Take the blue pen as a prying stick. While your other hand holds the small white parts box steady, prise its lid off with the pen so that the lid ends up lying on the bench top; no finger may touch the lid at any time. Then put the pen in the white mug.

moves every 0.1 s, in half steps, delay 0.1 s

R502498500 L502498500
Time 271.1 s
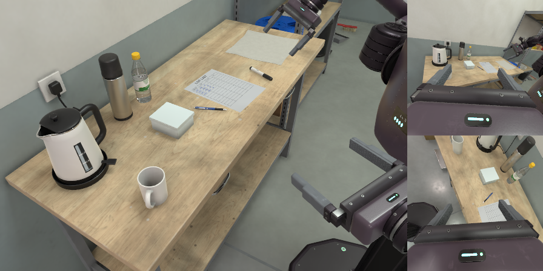C542 R555616485436575482442468575110e661603490 L544593337453510588587486548110e623643266

R498504499500502500500
R489512497498506500500
R473524492495514503500 L504500499
R453540487493524506500
R440552482491530506500
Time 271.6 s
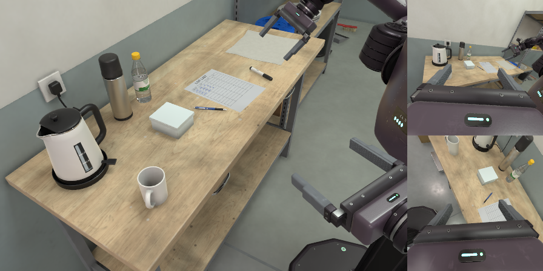C542 R548621483433573486451470582110e660606491 L544593337453510588587486548110e623643266

R431560480489536507500
R427564479489538507500e448528532
R427564479489538507500e431542538
R427564479490538509500e424520536
R427564479490538509500e423492538
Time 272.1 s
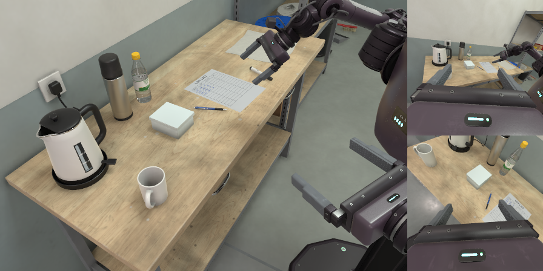C542 R527639478427568503483477596110e645612500 L544593337453510588587486548110e623643266

R429564479489538507500e410474544
R429566481489538507500e392470538
R429568481489538507500
R429566481489538507500
R431566478489538507500
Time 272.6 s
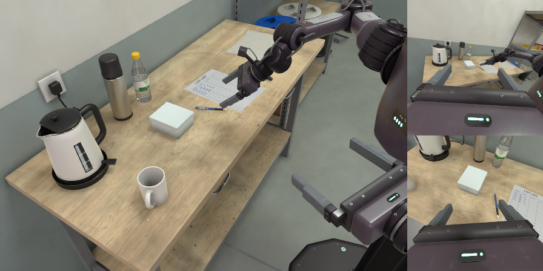C542 R507658473428565523520488597110e614603509 L544593338453510588587486548110e623643266

R431568478489538507500
R431568480489536507500
R434566484491532506500
R444564490493526504500
R455562495495520503500e408500445
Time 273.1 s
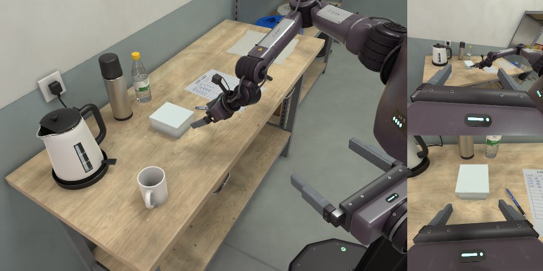C542 R488677468434564539550498587110e574596499 L543593337453510588587486548110e624643266

R466560503497512503500e435504457
R470558512499506502500 L504498501
R479550514
R488534509
R495516505e498514499
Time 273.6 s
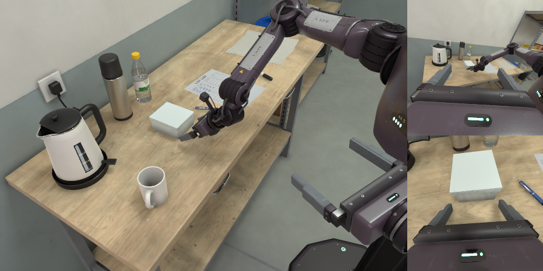C542 R480692471436564543556500583110e563598491 L544593338453510588587486548110e624643266

R500506500e502514501
Re502510501
hold
R502498501
hold
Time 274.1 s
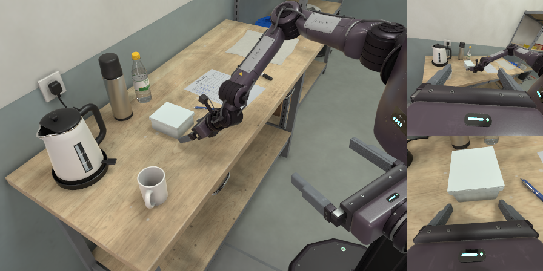C542 R480693471436564543555500583110e564600492 L544593337454510588587486548110e624643267

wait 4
R504496499
hold
hold
hold
R501500504
R498502509500498500500
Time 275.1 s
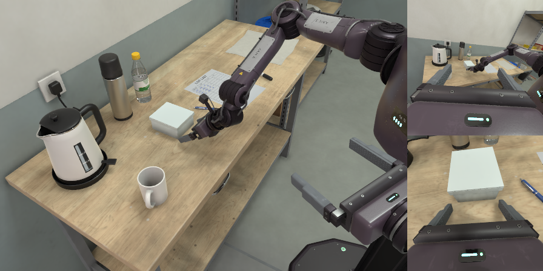C542 R480693471436564542555500583110e564600492 L544593337454510588587486548110e624643267

R493504512
R487502514
R485502512
R485500512
R486500512
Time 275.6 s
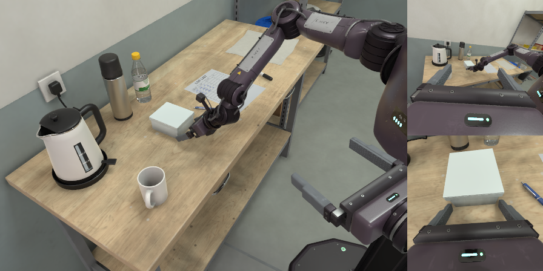C542 R477694474436564542554500584110e564600492 L544593338454510588587486548110e624643267

R490498509
R495498503
hold
hold
R502496500500500500460
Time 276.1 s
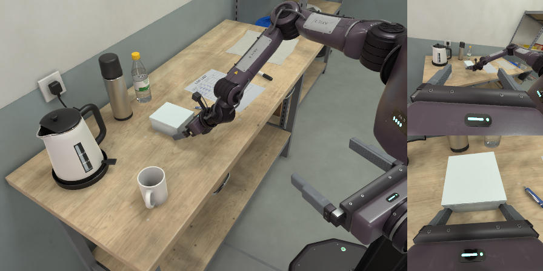C542 R474694476436564542555500584110e563600492 L544593338454510588587486548110e624643267

R502498500500500500460
R502498500500500500460
R504498499500500500460
R504498499500500500490
R502498500500500500490
R502498500500500500490
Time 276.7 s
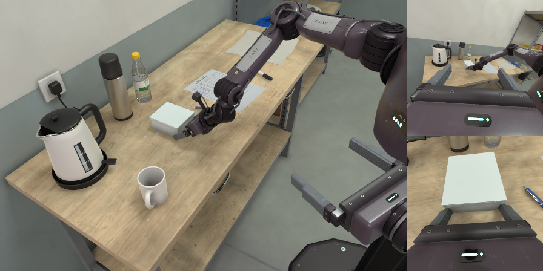C542 R474694476436564542555500584105e564600492 L544593338454510588587486548110e624643267

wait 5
R505498495
R509498485500504500500
R514498474500508500500
R519498462500512500500
R526498448500516500500e460518463
R532498438500518500500e453524446
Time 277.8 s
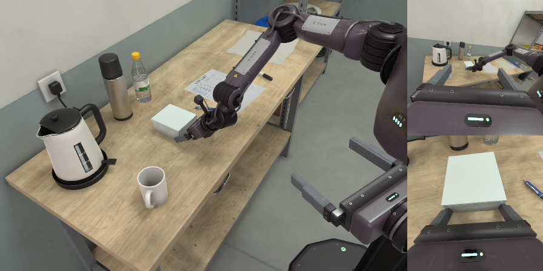C542 R478694469439564546560500580105e558603486 L544593338453510588587486548110e624643266

R534498431500520500500
R534498431500522500500
R531498443500518500500
R525502450498514499500e455490427
R521502460498512499500e448450410
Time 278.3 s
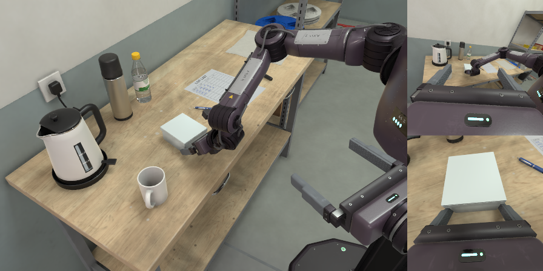C542 R486694452447564556573500568105e546608469 L544593337453510588587486548110e623643266

R521502460498514499500e450436401
R527502452500516498500e458442383
R529500445500518500500e469456378
R527500452500518500500e484470397 Le500496498
R522500464500514500500e492486421
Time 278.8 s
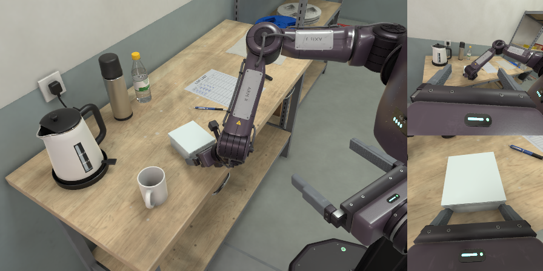C542 R492694439456564563582500558105e537595440 L544593337453510588587486548110e624643266

R514500476500508500500e500492451
R509500487500504500500e500496469
hold
R502500500500500500510
hold
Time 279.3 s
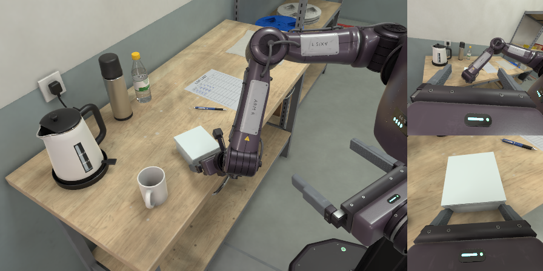C542 R494694434460564565585500553105e537593433 L544593337454510588587486548110e624643266

hold
hold
hold
hold
hold
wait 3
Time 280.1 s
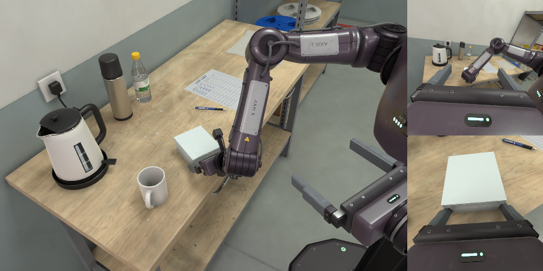C542 R494694434459564565585500553110e537593433 L544593337453510588587486548110e624643266

R501498504
hold
R501500504
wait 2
R508496492
R516490481e502486477
R525484467e504478458
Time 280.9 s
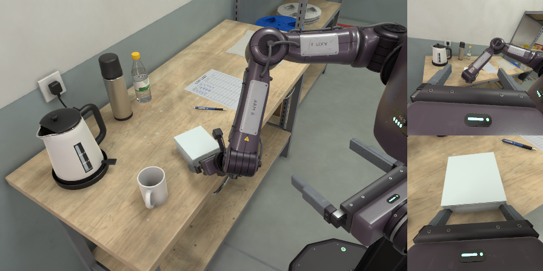C542 R495693433460564565585500553110e537592431 L544593337454510588587486548110e624643266

R530478457498502499500e507468453
R534464462493506496500e508456473
R535448477486510495500e509438504
R536432497477516491500e515414542
R534422520468522488460e526400576
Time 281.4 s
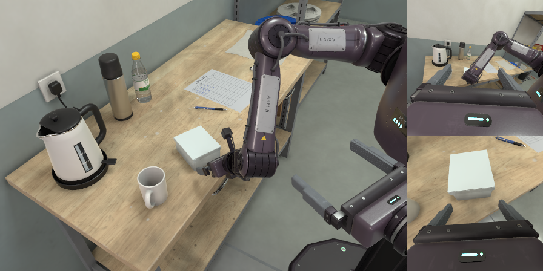C542 R503683424465570562588501548110e539576429 L544593337454510588587486547110e624643266

R525434551465524486460e533418611
R515454577469522485460
R505472594472518488460
R500482599475518490460
R498488598477524491461
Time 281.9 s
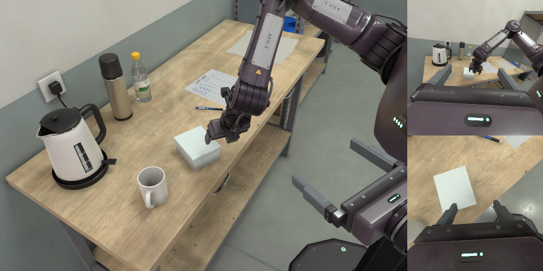C542 R508670442485588544596502529072e551564464 L544593337454510588587486547110e624643266

R496490596480532495500
R491498595483544498500
R488506590485556500500
R486510584490564501500
R485512578492568502500
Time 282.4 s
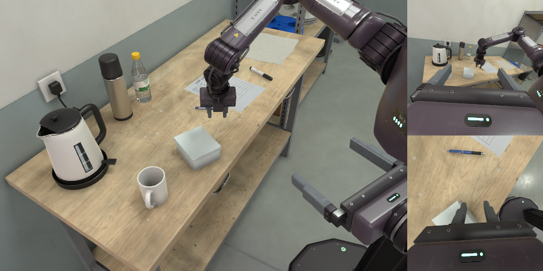C542 R505670467503595530599501488040e559570481 L544593337453510588587486548110e624643266

R484512576493570504500
R484512576495568503500
R485514570495568503500
R485518564495568505500
R486520557496568507500
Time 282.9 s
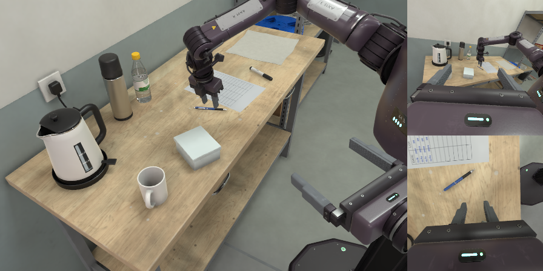C542 R500674488516597517571500429040e557579482 L544593338453510588587486548110e624643266

R486522551496568509500
R488522549498568509500
R488522549498568509500
R487522547498566509500
R489524544498562507500
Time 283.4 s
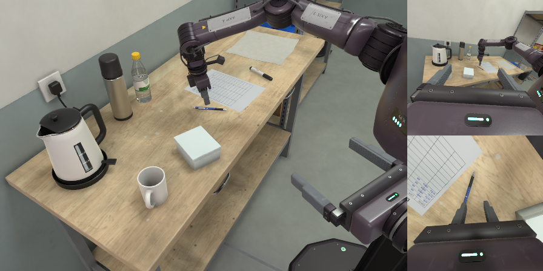C542 R495681503515599503512501401040e553590481 L544593338453510588587486548110e624643266

R491536531499544504500
R496546516499524504500
R501540506
R504526501
R503512497
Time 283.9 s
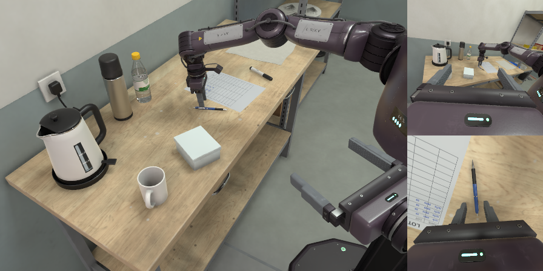C542 R493691509512599497483499401040e549600476 L543593338453510588587486548110e624643266

R503502497
hold
hold
hold
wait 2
R507496494
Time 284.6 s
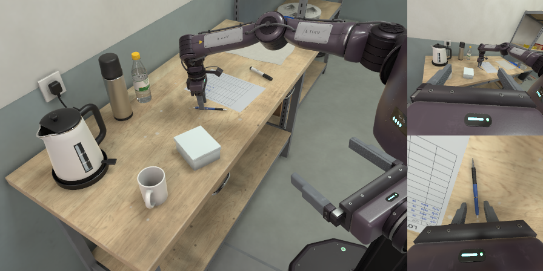C542 R493692509512599497484499401040e549601476 L544593338454510588587486548110e624643266

R506496492
hold
R505496497
hold
hold
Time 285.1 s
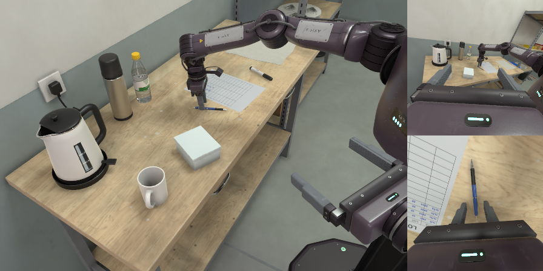C542 R493692508512599498484500401040e550600477 L544593338454510588587486548110e624643266

R503506497
R503514497
R503518497
R503516497
R503508497
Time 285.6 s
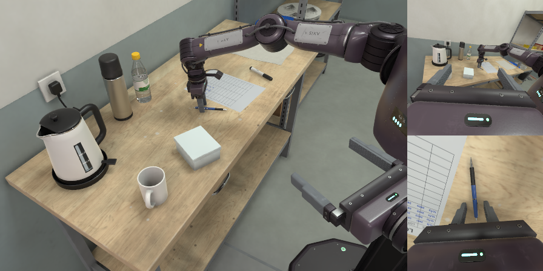C542 R493696508512599498484500401039e549603475 L544593338454510588587486548110e624643266

hold
R503502497500500500500
R503502497500500500460
hold
hold
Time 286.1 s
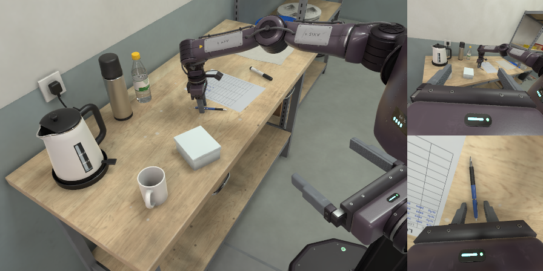C542 R493696508512599498483500401039e549603475 L544593337454510588587486548110e624643266

hold
hold
R504502491
hold
hold
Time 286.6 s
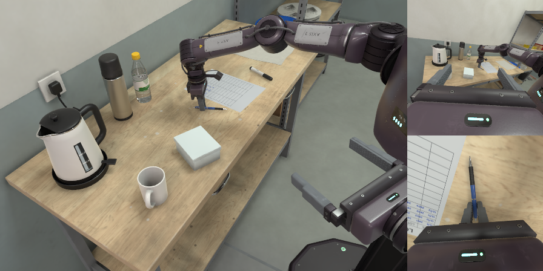C542 R493696508512599498483500401011e549603475 L544593337453510588587486548110e624643266

hold
R505490497500494498500
R505476497500486498500
R509458496500468500500
R516450492502452500500 L504500499
R525464485501438498500 L504506507
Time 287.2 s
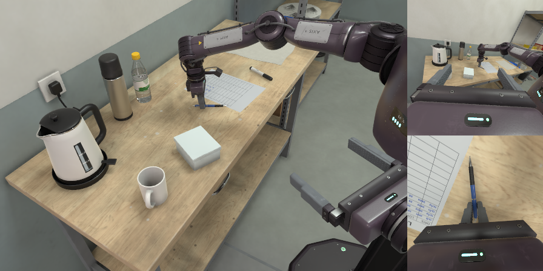C542 R493690508513599500502500400011e552595480 L543593338454510588587486548110e624643266

R530484480501428498500 L496518517498500500500
R529494478501426498500e531486533 L484538533496500499500
R525496477501426498500 L477552547494498500500
R526496479501426498500 L472564561492498500500
R528494479501426498500e534496528 L470572568491500498500e475522525
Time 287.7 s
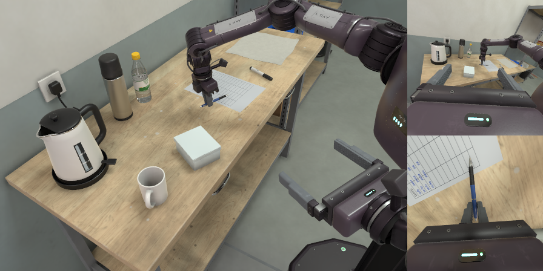C542 R500687502511599510565501424011e562589490 L539603347453514587587487548110e622646269

R529494478501424498500 L470574568491498498500e471524532
R529496478502424500500 L470574570490498501500e472524534
R528498480502426500500e540510529 L470576568492498500500
R529498482504426499500e545520530 L470574568491498498500
R529498482504424501500e549520529 L468574568491498498500
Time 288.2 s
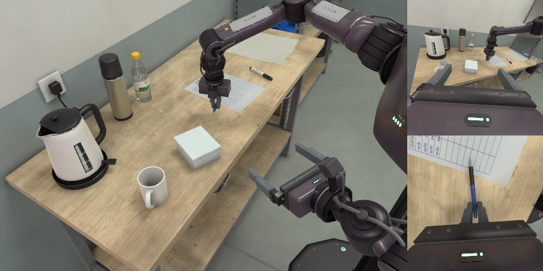C542 R507686497502598517599500486011e575591499 L530624367453521586586490550110e614652279

R529498482502424501500 L466574569490498501500
R528496480502426501500 L468576568489500499500
R528496479502426501500 L470574568491500498500
R528498479502424501500 L468574568492498500500
R526498479502424501500 L468574568492498500500
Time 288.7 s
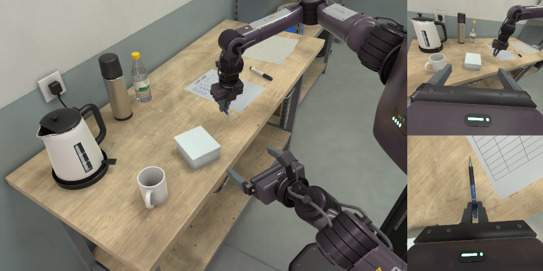C542 R515686492488598517583501555011e590597506 L520645386453529583586494551110e607658291

R523500476502424501500 L468574568491498498500e476514558
R520502472502426501500 L466574569491498498500
R517500471500426502500 L466574569490498501500
R517500471501424504500 L465574567490498501500
R519500468501424504500 L467574566491498498500
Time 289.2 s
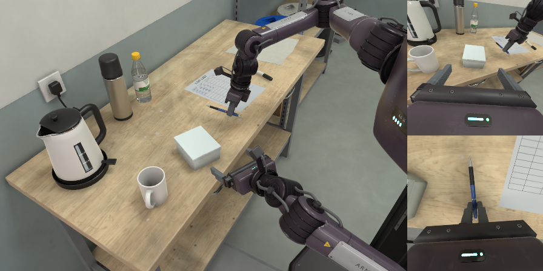C542 R520687485478597505526500597011e603601509 L510665406453537580586498552110e599660306

R519500468499424502500 L469572564494498500500
R519500468499424502500 L471566557494498500500e476496560
R517502469501428504500 L474560550e475492556
R502512468501444504500 L476558543498498500500e467482541
R488520470500464502500 L478554536e468480537
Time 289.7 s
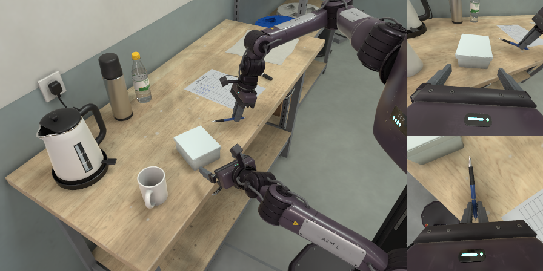C542 R524688477477597489458500591011e606602509 L502684423453542577585500552110e592658320

R484520477500482500500 L481540523
R486514485 L489524513
R494506491 L498510507500500500500
R499500496 Le489490505
L502498500
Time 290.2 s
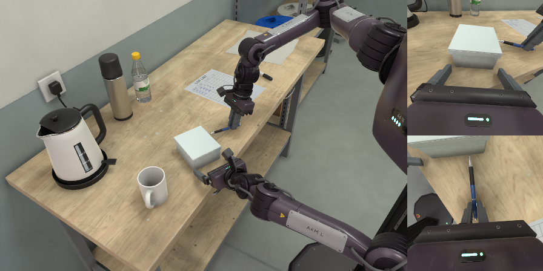C542 R520692473478597486447500585011e600600508 L498693428452542577585500553110e589655324

L501500498
hold
hold
hold
hold
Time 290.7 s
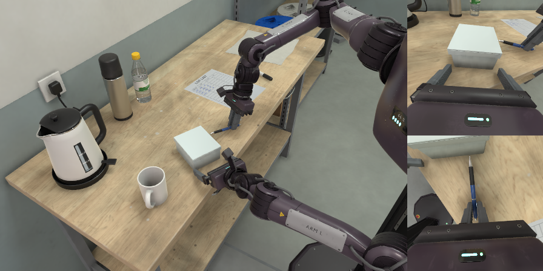C542 R520692473478597486447500585011e600600508 L498693428452542577585500553110e588655324

hold
R502498500 L503496497
L505496497
L503496497
R501498498
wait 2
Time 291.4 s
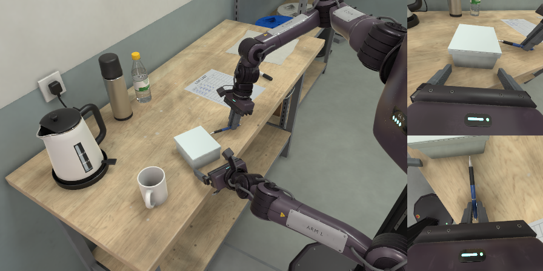C542 R520692473478597486447500585011e600600508 L498693428452542577585500553110e588655324

R500498498 L497500503
R497498495 L488502511
R496498493 L483502521e474478527
R497498495502500500500 L482500527e468472529
R497498495 L486496524e472472528
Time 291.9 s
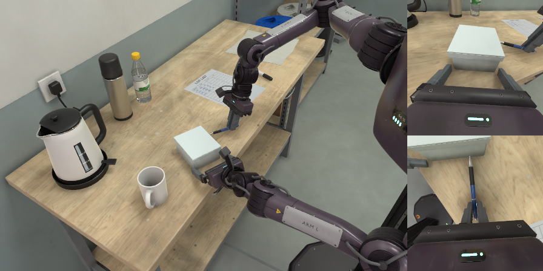C542 R518693472478597487447500585011e598600508 L495693432452542577585500553110e584651328

R497496495 L490496519e480476526
R501496496 L496496509
hold
R503498497
L503498497500500500460
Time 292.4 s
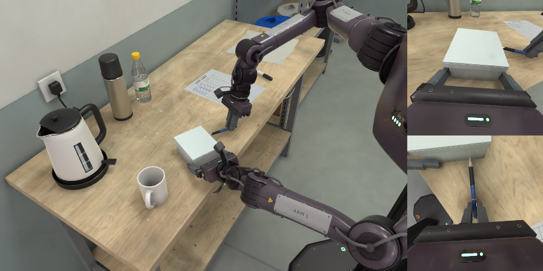C542 R518692471478597487447500585011e597599508 L493693435452542577585500553110e581648331

L503498497500500500460
R502498500 L502498500500500500460
hold
hold
L503496497500500500460
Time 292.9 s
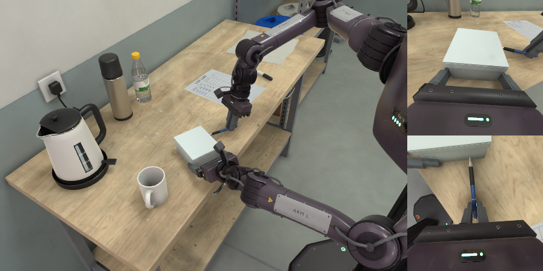C542 R518692471478597487447500585011e597599508 L493693435452542577585500553105e581648331

L503496497500500500490
L503498497500500502490
L503498497500500502490
hold
hold
L502498500
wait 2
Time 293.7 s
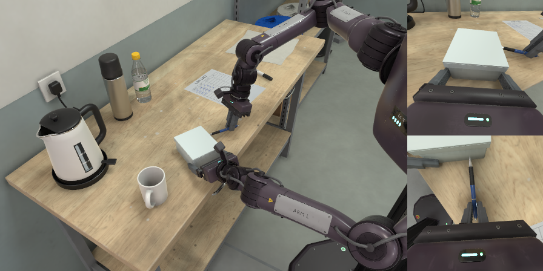C542 R518692471478597487447500585011e597599508 L493693435452542577585500553105e581648331

R497498497
R492500494
R492500492
R492498492499500502500
R494496493494500508500
R497494495491500515500
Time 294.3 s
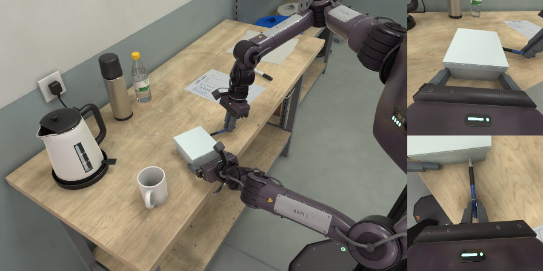C542 R515693470478597486447500585011e596599508 L492693435452542577584500554105e582649331

R497492495490500517500
R497492495490500517500
R496492493490500517500
R496492493490500517500
R500494485
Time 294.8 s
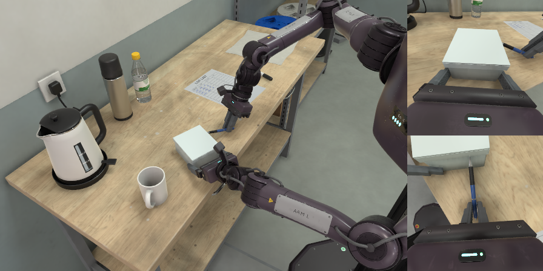C542 R514692469464591478448500585011e606601509 L492693435451542577584500554105e582649331

R505494478497500505500
R510496475
R510496475
R511498479500500502500
R511498479
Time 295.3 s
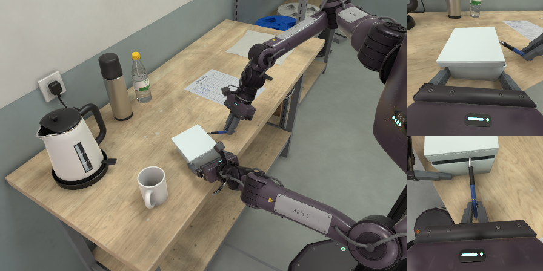C542 R515691464460588476448500585011e607601509 L493693435452542577585500553105e581648331

R509498487498500500500
hold
hold
hold
R499490496499500504500
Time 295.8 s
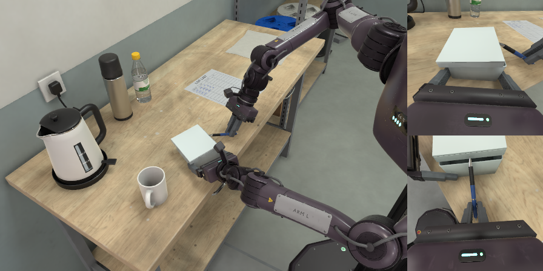C542 R516691462460588475448500585011e608601509 L493693435452542577585500553105e581648331

R497482495498500507500
R495480495496500507500
R495480495496500507500
R497480495496500507500
R496482493496500507500
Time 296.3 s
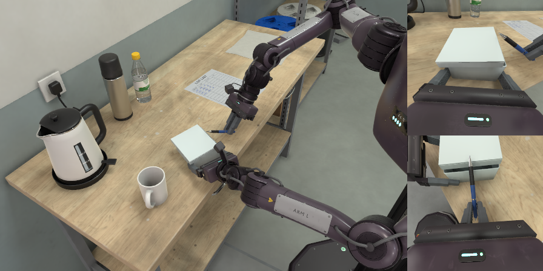C542 R515687461454584472448500585011e611602509 L493693435452542577585500553105e581648331

R497488497498500507500
R500494498
hold
hold
R501496498501500496500
R501492498504500491500
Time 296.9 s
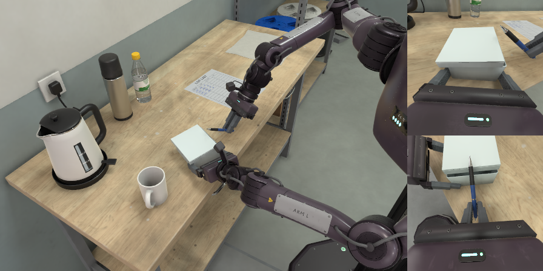C542 R514685460452583471448500585011e612602509 L493693435452542577585500553105e581648331

R497488495509500485500
R494484493513500478500
R492478492518500473500
R489474490519500470500
R487472489519500468500
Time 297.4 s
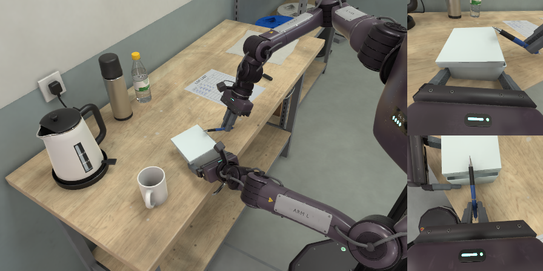C542 R512681459469593481448500585011e594598507 L493693435452542577585500553105e581648331

R484472487519500468500
R486474487518500473500
R489480488515500480500
R494492493511500485500
R499504496
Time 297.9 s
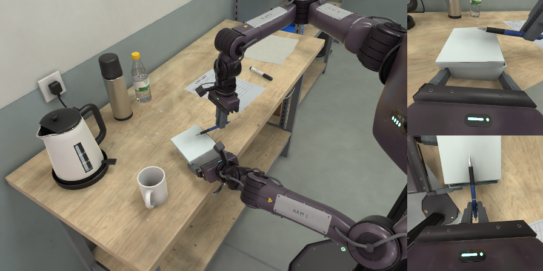C542 R507676456493600496448500585011e572591498 L493693435452542577585500553105e581648331

R504512499501498498500
R507514502
R509508504
R516502504
R518500508
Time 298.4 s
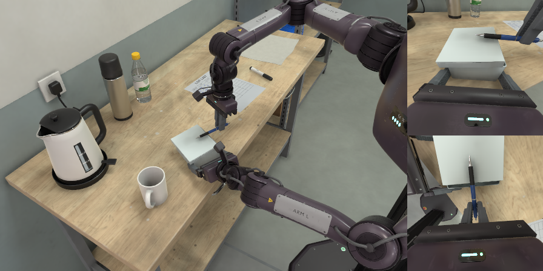C542 R508678457495600497447500585011e573592498 L493693435452542577585500553105e581648331

R518500508
R517500508
R514502507
R512506505
R511510503
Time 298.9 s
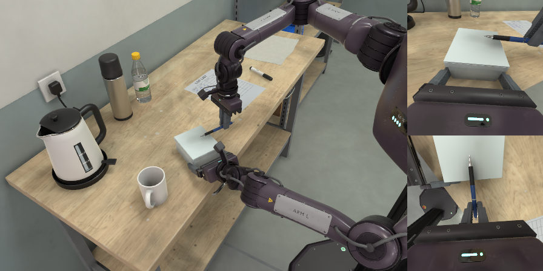C542 R512679459495600497447500585011e576593500 L493693435452542577585500553105e581648331

R513508503
R514500505
R514492507
R517486508
R522488515499500504500
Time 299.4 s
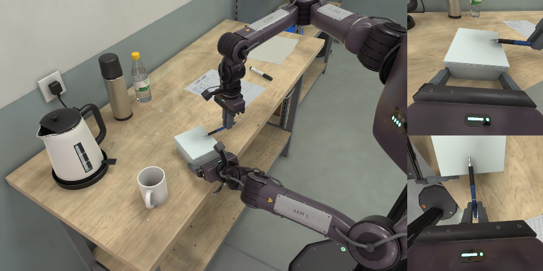C542 R515680461495600497447500585011e580594502 L493693435452542577585500553105e581648331

R528494522496502507500
R533506531492502510500
R532516535491500515500
R516534531491500515500
R497548521493500512500
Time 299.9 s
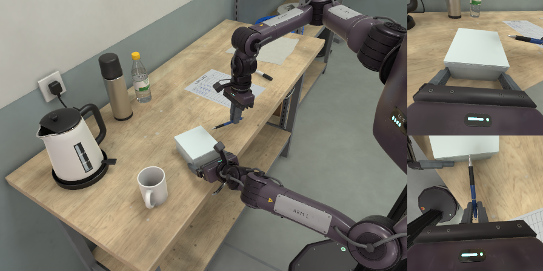C542 R522682469486599491448500585011e597598508 L493693435452542577585500553105e581648331

R487550516494500510500
R484540510496500509500
R488522501
R490506494
R496500493
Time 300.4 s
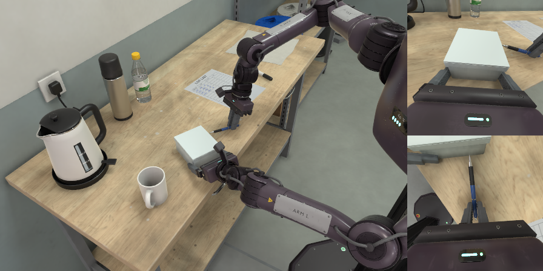C542 R519692472479597487448500585011e597598508 L493693435452542577585500553105e581648331

hold
hold
R502498500
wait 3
R497496495501500498500
R492496492503500495500
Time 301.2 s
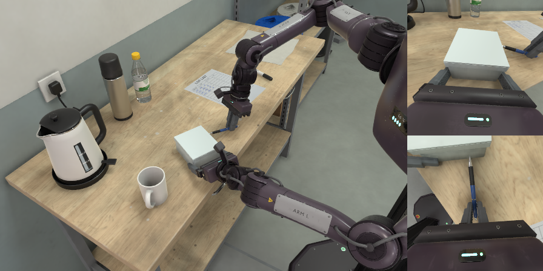C542 R518693472479597488448500585011e595598507 L493693435452542577585500553105e581648331

R491498490503500495500
R491498490
R494496493497500505500
R497494495493500512500
R497492497490500517500
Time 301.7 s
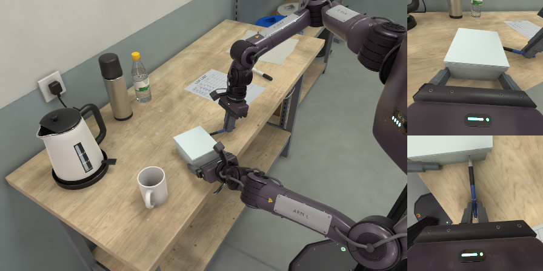C542 R515693470480597488448500585011e594598507 L492693435451542577584500554105e582649331

R497492495490500517500
R497492495490500517500e534510504
R496492493490500517500e532514502
R500494485493500512500
R507496478
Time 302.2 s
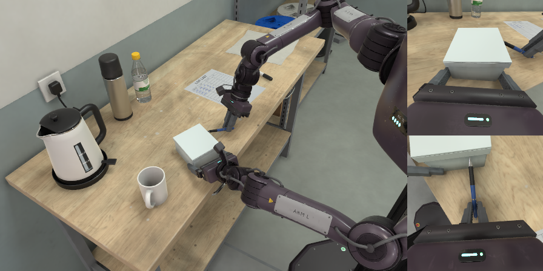C542 R514691469466592479448500585011e604600509 L493693435452542577585500553105e582648331

R513498478
R511496479500500502500
R511498477
R511498479499500502500
hold
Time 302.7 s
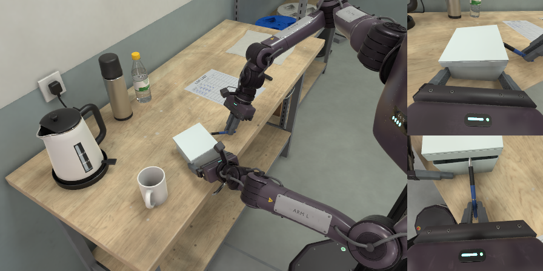C542 R516691463464591478448500585011e604600509 L493693435452542577585500553105e581648331

R505498495
hold
R501496498
R500490498499500502500
R497482497496500507500
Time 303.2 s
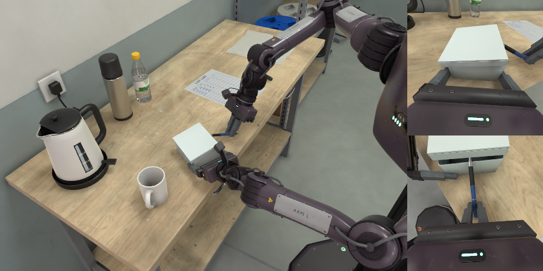C542 R517691462464590478448500585011e605600509 L493693435452542577585500553105e581648331

R495480495496500507500
R494480493496500507500
R494480493494500510500
R497482495496498507500
R499488496497500505500
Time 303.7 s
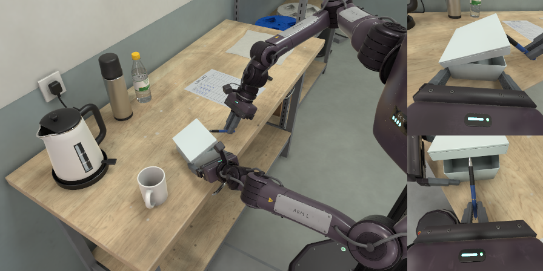C542 R515686461457586474448500585011e609601509 L493693435452542577585500553105e581648331

hold
hold
hold
R497490497
R492480492499500502500
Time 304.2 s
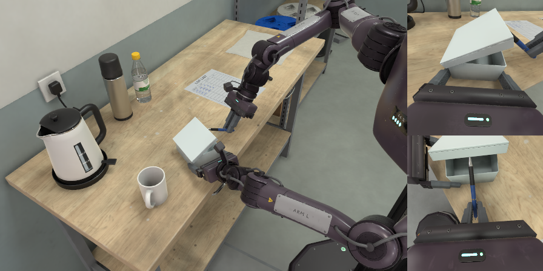C542 R514685460456586473448500585011e609601509 L493693435452542577585500553105e581648331

R484466486
R477458483
R472454480501500498500
R472452478504498493500
R470456479506498490500
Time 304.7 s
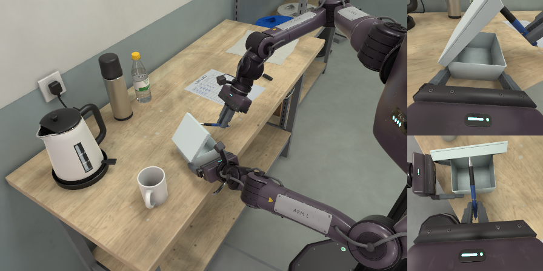C542 R507674456458587473447500585011e601599508 L493693435452542577585500553105e581648331

R469460477506500490500
R471466476506500492500
R472472480507500494500
R475474484505500495500
R480474485503500495500
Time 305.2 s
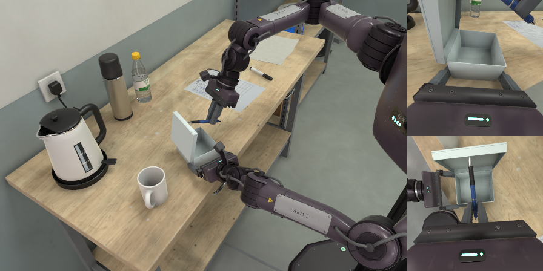C542 R498666451465591478447500585011e586595505 L493693435452542577585500553105e581648331

R489476488503500495500
R494478491
R499486494
hold
R502498500
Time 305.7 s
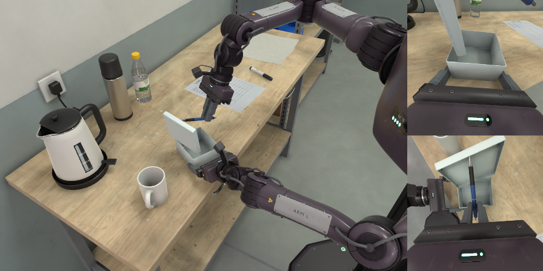C542 R496662449467592479447500585011e581593503 L493693435452542577585500553105e581648331

hold
hold
hold
hold
hold
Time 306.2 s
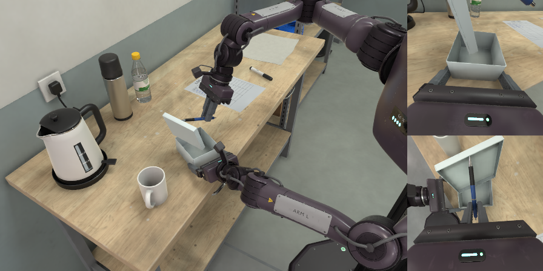C542 R496662449467592479447500585011e581593503 L493693435452542577585500553105e581648331

hold
hold
hold
hold
hold
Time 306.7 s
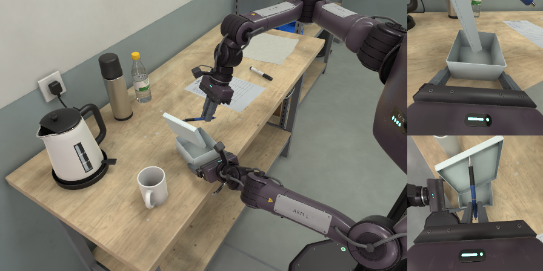C542 R496662449467592479447500585011e581593503 L493693435452542577585500553105e581648331

hold
hold
hold
hold
hold
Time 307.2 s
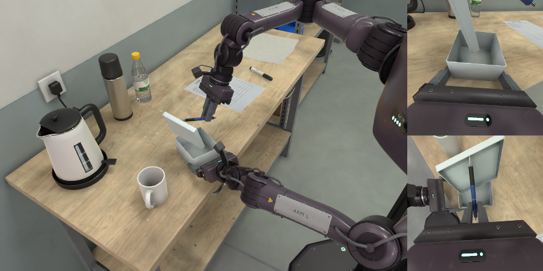C542 R496662449467592479447500585011e581593503 L493693435452542577585500553105e581648331

hold
hold
hold
hold
hold
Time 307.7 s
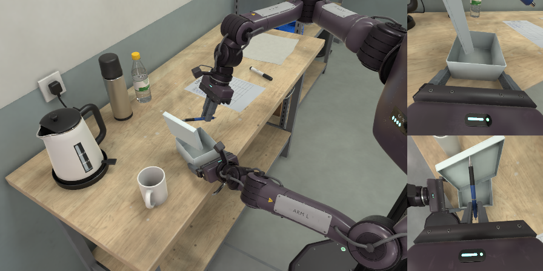C542 R496662449467592479447500585011e581593503 L493693435452542577585500553105e581648331

hold
hold
hold
hold
hold
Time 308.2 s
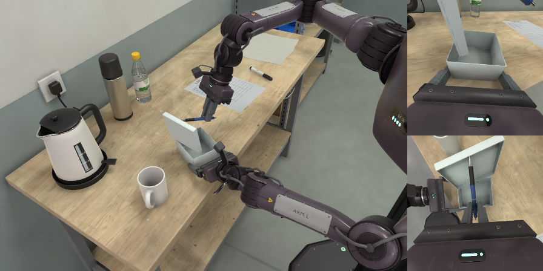C542 R496662449467592479447500585011e581593503 L493693435452542577585500553105e581648331

hold
hold
hold
hold
hold
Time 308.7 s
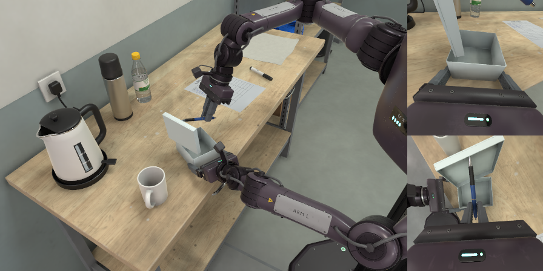C542 R496662449467592479447500585011e581593503 L493693435452542577585500553105e581648331

hold
hold
hold
hold
hold
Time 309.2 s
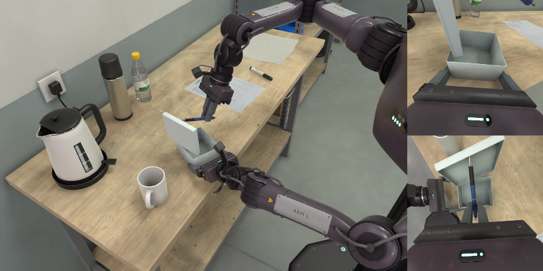C542 R496662449467592479447500585011e581593503 L493693435452542577585500553105e581648331

hold
hold
hold
hold
hold
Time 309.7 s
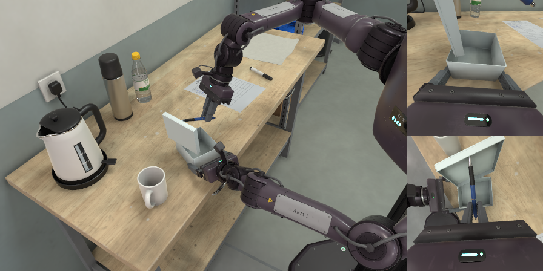C542 R496662449467592479447500585011e581593503 L493693435452542577585500553105e581648331

hold
hold
hold
hold
hold
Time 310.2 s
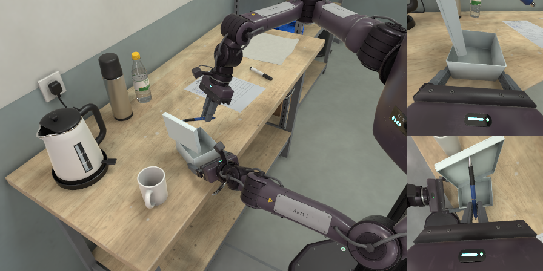C542 R496662449467592479447500585011e581593503 L493693435452542577585500553105e581648331

R499496502
R493496506
R486498512
R478498520e488492493
R468496529e483490492
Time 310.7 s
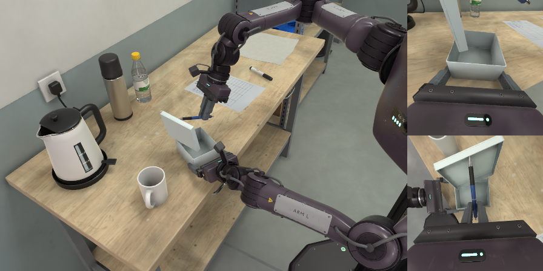C542 R492662452467592479447500585011e580592502 L493693435452542577585500553105e581648331

R463494534e481490490
R462496537
R458494538
R458496538
R458496538
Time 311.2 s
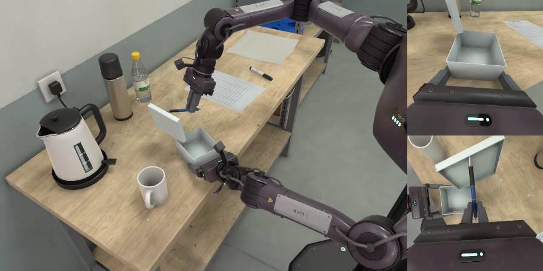C542 R480661463467592479447500585011e574590499 L493693435452542577585500553105e581648331

R460496537
R463498534
R472510528502500500500
R482522517503500497500
R491528506503502497500
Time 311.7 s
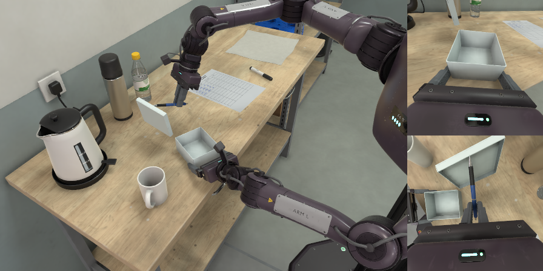C542 R471664471468593480447500585011e567589494 L493693435452542577585500553105e581648331

R500532502503502495500
R504534499503500495500
R503534497503500495500
R499530496505500495500
R494526493505500495500
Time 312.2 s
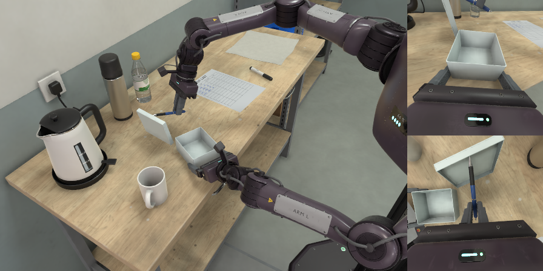C542 R470674472473595483448500585011e562591490 L493693435452542577585500553105e582648331

R486516487505500495500
R479510483505500495500
R474504480504500493500
R475504482504500493500
R477504481504500493500
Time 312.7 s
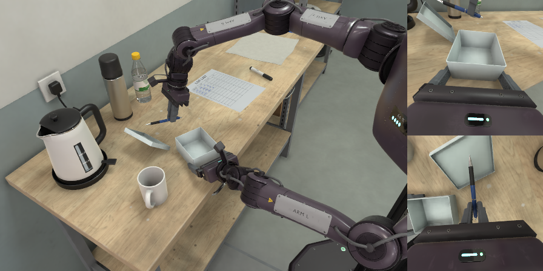C542 R463677468480597487447500585011e551591479 L493693435452542577585500553105e582648331

R481504484505500495500
R486502487505500497500
R494498491503500497500
hold
R503498497
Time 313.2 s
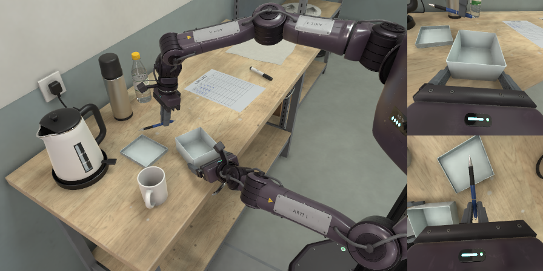C542 R459678465484598490447500585011e545592468 L493693435452542577585500553105e582648331

hold
hold
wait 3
R508498498
hold
hold
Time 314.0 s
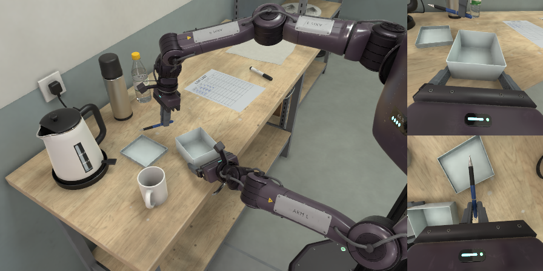C542 R459678465484598490447500585011e545593469 L493693435452542577585500553105e582648331

hold
R505486495498506500500 L503496497500500500510
R503472489496516501500
R503452481493530504500
R502438475489542505500
R500440469484550504500 L504498499
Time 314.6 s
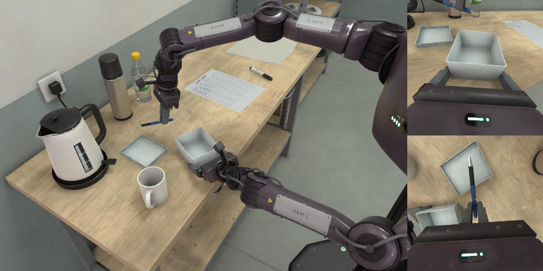C542 R459671462480597489463503593011e548589473 L493693435452542577585500553110e582649331

R500450461481554505500e513488517 L503498497
R497464455476556504500 L506494492
R497474455474556503500 L512490482
R497482455474554503500 L518486466
R497484455472554505500 L526480454
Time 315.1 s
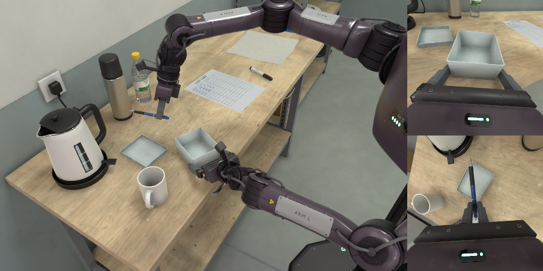C542 R457661452469594482513522597011e552589480 L494692433452542577585500553110e583650326

R497484455472554505500 L526476442498500499500
R497482455472556503500 L525476430
R497484457472556503500 L526478417495502497500
R495484458472554503500 L526480407495502497500e523502428
R495484458472554503500 L523476403495500497500e525498430
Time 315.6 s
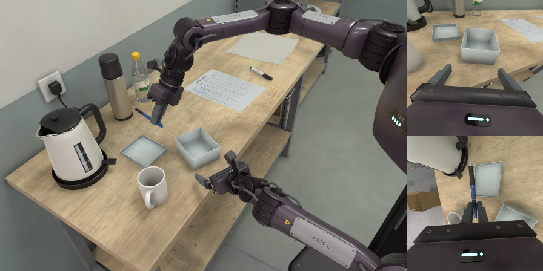C542 R456657440455587479557546568011e555594484 L501686414453546576585500552110e589653306

R495484458472554503500 L525478405495500495500e523492430
R495484458470554504500 L525478405495500495500e524486434
R497484457468552502500 L524480409495500497500
R497484457465550501500 L520482423495502497500
R497484457463548499500 L517486438495502497500
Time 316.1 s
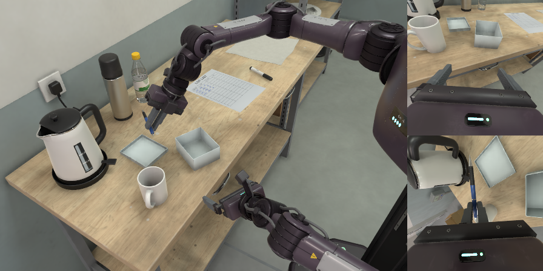C542 R454653428443580481578560517011e555597484 L507681388454551573585500553110e597650287

R497484457459546500500 L512488458
R495484458457544501500 L508494475
R495484458455542501500 L503496489
R497482455455540503500e497512495
R497482455455540503500
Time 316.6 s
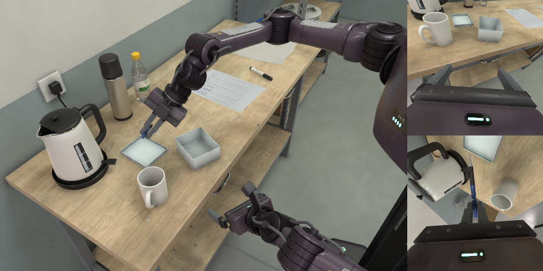C542 R452649417434571476573555459011e555601483 L509679380455553572585500552110e599647283

R497482457455540501500
R497484457455542501500
R497482457455542501500
R498482459455540501500
R496484460455540501500
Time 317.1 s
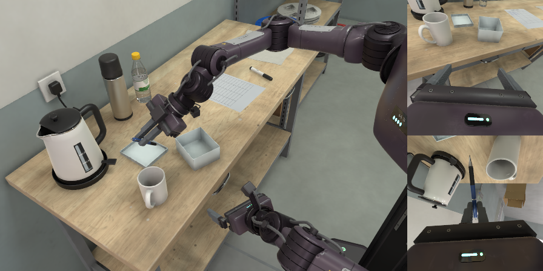C542 R450645405423560477547528416011e553607479 L509679380455553572585500552110e599647283

R497488464459538502500e482518471
R498492469465532501500
R501504481480520501500
R502518493492508500500
R503514497
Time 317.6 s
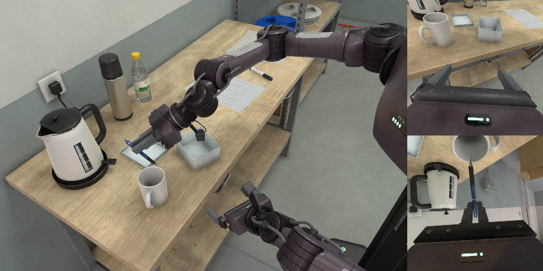C542 R449645398417553482521500402011e550611475 L509679380455552572585500552110e599648283

hold
hold
hold
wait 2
R500498500
hold
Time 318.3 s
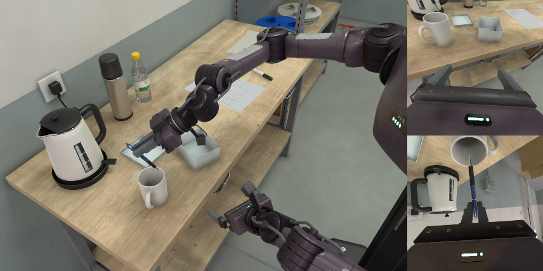C542 R449646397417553482521500402011e550612475 L509679380455552572585500552110e599648283

hold
R502496500
hold
hold
R504512499
R504526499
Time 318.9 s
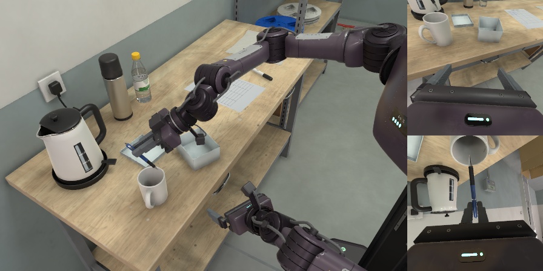C542 R449646398417553482521500402011e551612475 L509679380455552572585500552110e599648283

R504548499
R504564501
R504572499e503520495
R504568499e499516490
R504554499e500516492
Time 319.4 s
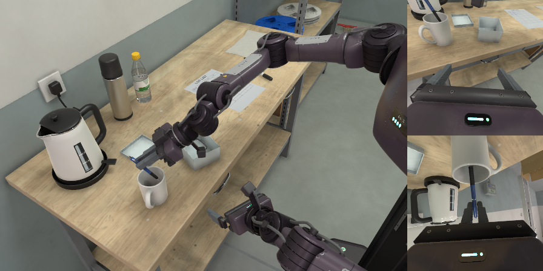C542 R449662398417553482521500402011e552617474 L509679380455553572585500552110e599648283

R504540499e497514488
R504528499
R504520499
R504510499
R502502500500502500516
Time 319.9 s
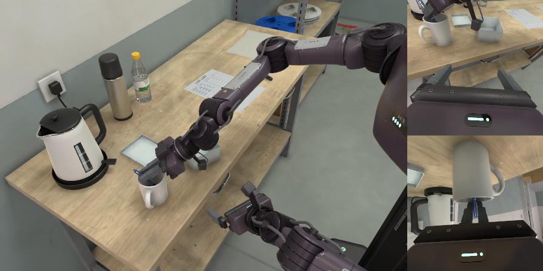C542 R449672398417553482521500402011e552619474 L509679380455552572585500552110e599648283

R502498500
hold
hold
hold
hold
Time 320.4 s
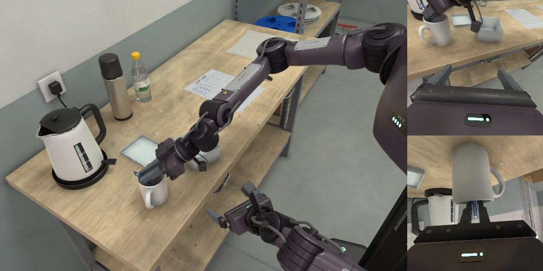C542 R449672398417553483520500402027e552619473 L509679380455552572585500552110e599648283

hold
hold
R508492500
R517482502
R528470503 L504498499
R537462507500498500518
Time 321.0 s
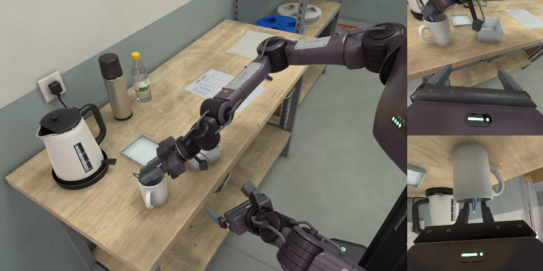C542 R451670398417553483520500402027e553618476 L509679380455552572585500552110e599648283

R545462515501496498500
R550470525502494493500
R557488539507488486500e527474543
R565504554509482479500e535466549
R570514563511478477500
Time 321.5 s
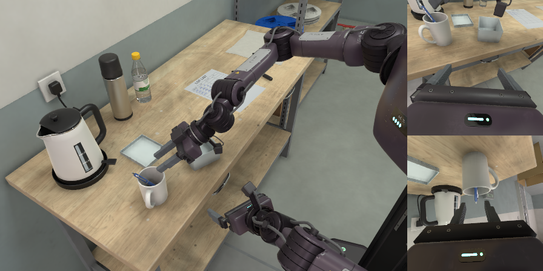C542 R465663405423560479528501404045e561612488 L509679380455552573585500552110e599648283

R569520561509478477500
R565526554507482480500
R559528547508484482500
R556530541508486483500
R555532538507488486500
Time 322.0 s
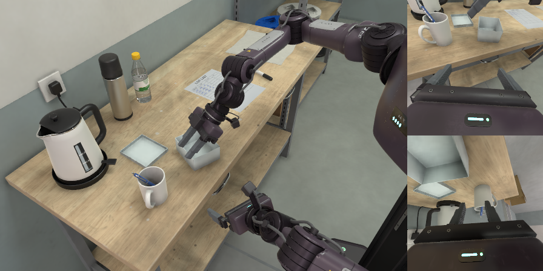C542 R482669421440575472544502410045e574606498 L509679380455552572585500552110e599648283

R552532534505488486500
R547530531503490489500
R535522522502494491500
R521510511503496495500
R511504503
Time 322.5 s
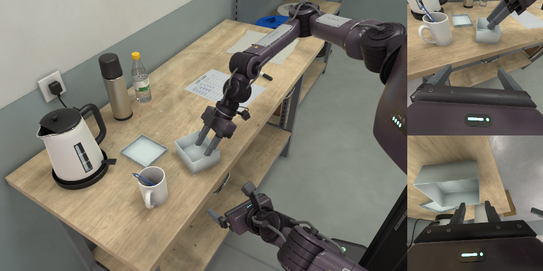C542 R493677429451581470552500415045e580604502 L509679380455553572585500552110e599648283

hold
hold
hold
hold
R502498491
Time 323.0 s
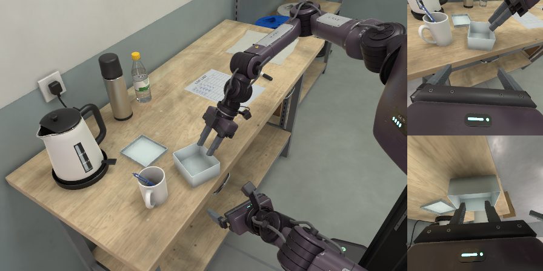C542 R494678430451582470553500415045e580604502 L509679380455553572585500552110e599648283

R503498479
R502498458500498500500
R500496442
R500496436
R501498440
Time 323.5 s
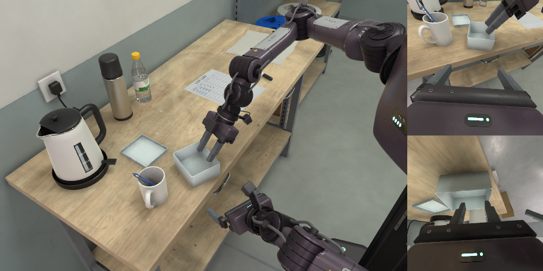C542 R494677420451582469553500415045e573608498 L509679380455553572585500552110e599648283

R501498456500498500500e467508477
R501498473
R503498487
R503498495
R503498497
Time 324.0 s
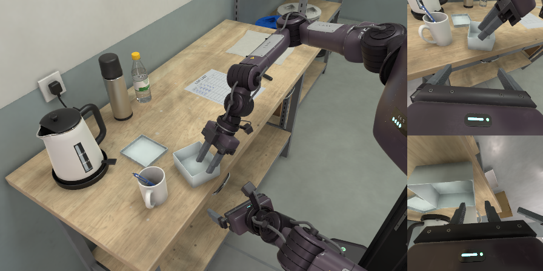C542 R493678411452582469554500416045e569609495 L509679380455553572585500552110e599648283

hold
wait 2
R501506498500500500495
R501518498500500500485
R502530500
R502534500
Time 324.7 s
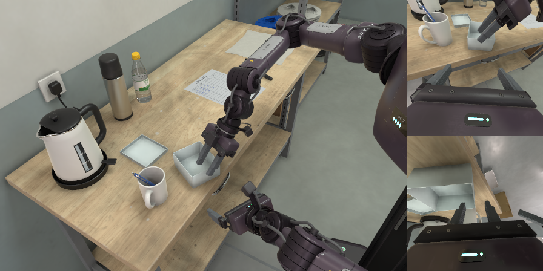C542 R493682411452582469554500416045e569610494 L509679380455553572585500552110e599648283

R502530500
R502520500
R504510499
hold
hold
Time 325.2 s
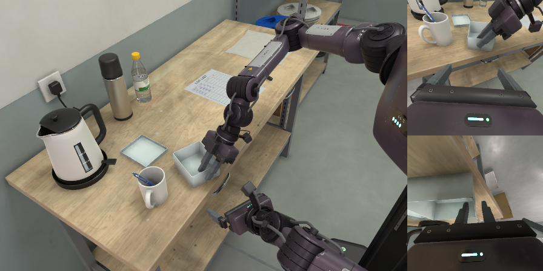C542 R493687411452582469554500416030e569612494 L509679380455552572585500552110e599648283

R501496498500500500470
hold
hold
hold
hold
hold
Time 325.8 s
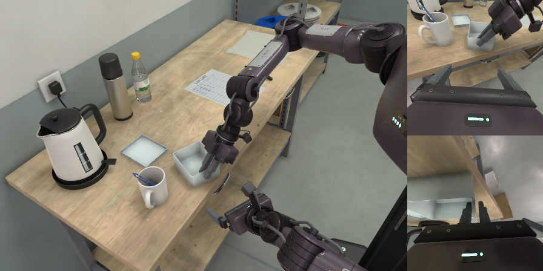C542 R493687411452582469554500416003e568612494 L509679380455553572585500552110e599648283

hold
hold
R503498505
R505498513500498500500
R509498527500494500500
R512498538500492500500
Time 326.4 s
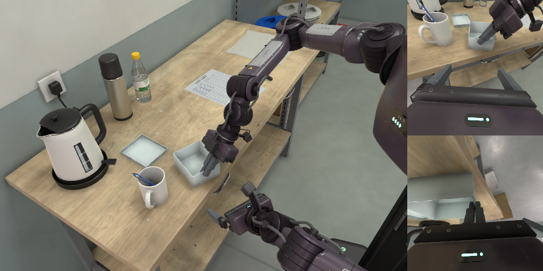C542 R494687413452582468555500417002e571611496 L509679380455552572585500552110e599648283

R513498552500490500500
R516498562500488500500
R516500570500486500500
R512500573500486500500
R502498574500486502500
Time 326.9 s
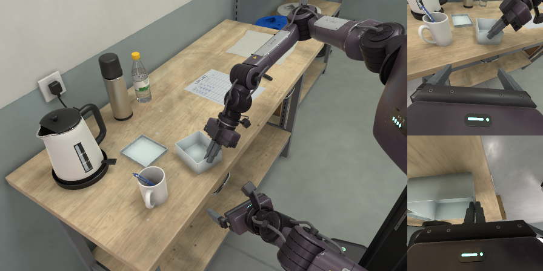C542 R497687430456582463564500423002e582604503 L509679380455552572585500552110e599648283

R495500571500486502500
R484500568500486500500
R476500566502488500500
R466500562500488500500
R461500559500488500500
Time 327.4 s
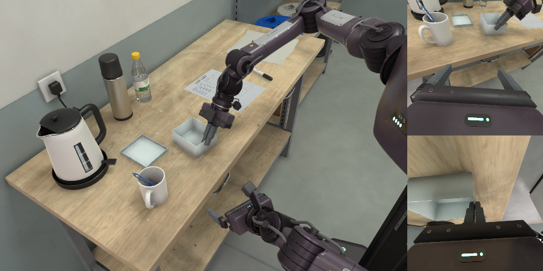C542 R493687449461582458574500432002e585602504 L509679380455552572585500552110e599648283

R460500555500488502500
R460500555500488502500
R460500555500488500500e459510477
R463500551500490500500
R468500543502492501500
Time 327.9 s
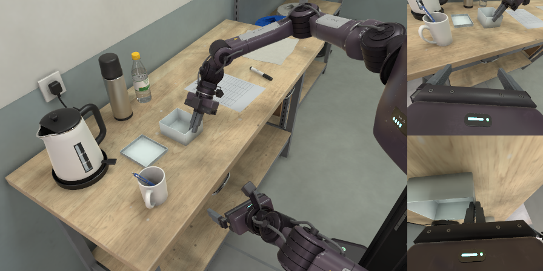C542 R481687465467582453581499442002e576605500 L509679380455553572585500552110e599648283

R475500533502492501500
R485500522
R493500512500498500500
R499498504
hold
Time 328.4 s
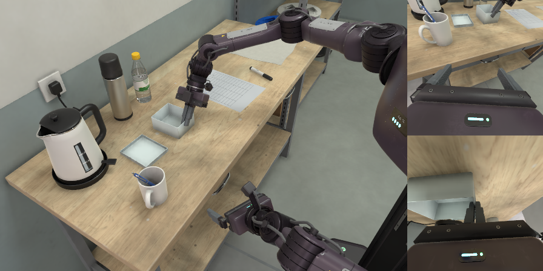C542 R476687472469582452584500446002e570606496 L509679380455552572585500552110e599648283

hold
R502498500500500500530
hold
hold
hold
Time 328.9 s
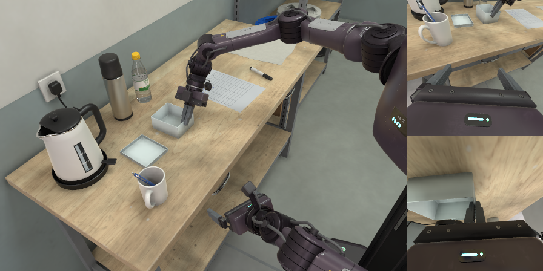C542 R476687473469582452584500446011e570606496 L509679380455553572585500552110e599648283

R503498497
hold
R503498497
hold
R504492501
R508482506
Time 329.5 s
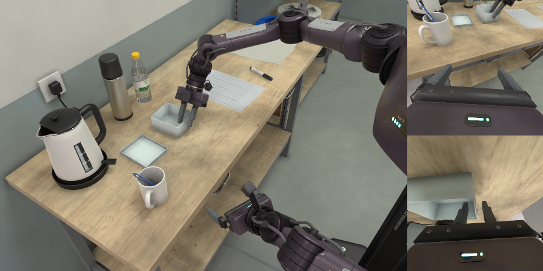C542 R476686473469582452584499446032e570606496 L509679380455553572585500552110e599648283

R514466513
R520450522
R527438524
R534432518
R542430504
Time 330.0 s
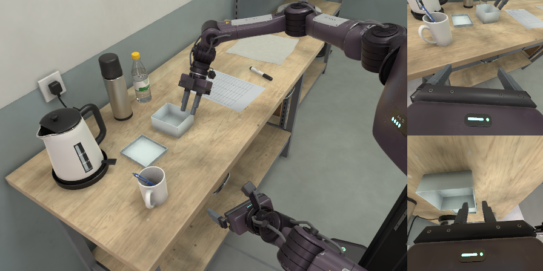C542 R481673478469582452584500446032e577601501 L509679380455552572585500552110e599648283

R556430484
R562434470
R561442464
R547456467
R531470478
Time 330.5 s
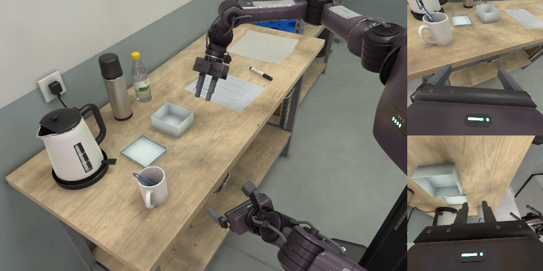C542 R496657472469582452584500445032e593596507 L509679380455552572585500552110e599648283

R517484487
hold
hold
hold
hold
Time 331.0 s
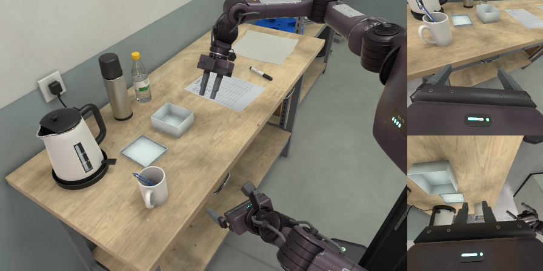C542 R497655470469582451584499446032e595596507 L509679380455553572585500552110e599648283

hold
hold
hold
hold
hold
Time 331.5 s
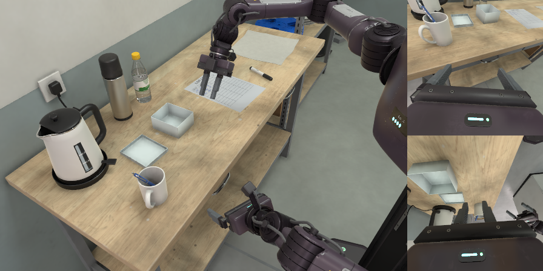C542 R497655470469582451584499446032e594596507 L509679380455553572585500552110e599648283

hold
hold
hold
hold
hold
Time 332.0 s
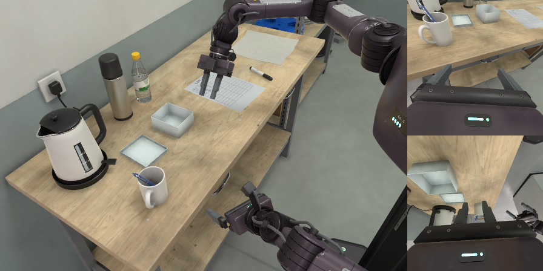C542 R497655470469582451584499446032e594596507 L509679380455553572585500552110e599648283

done
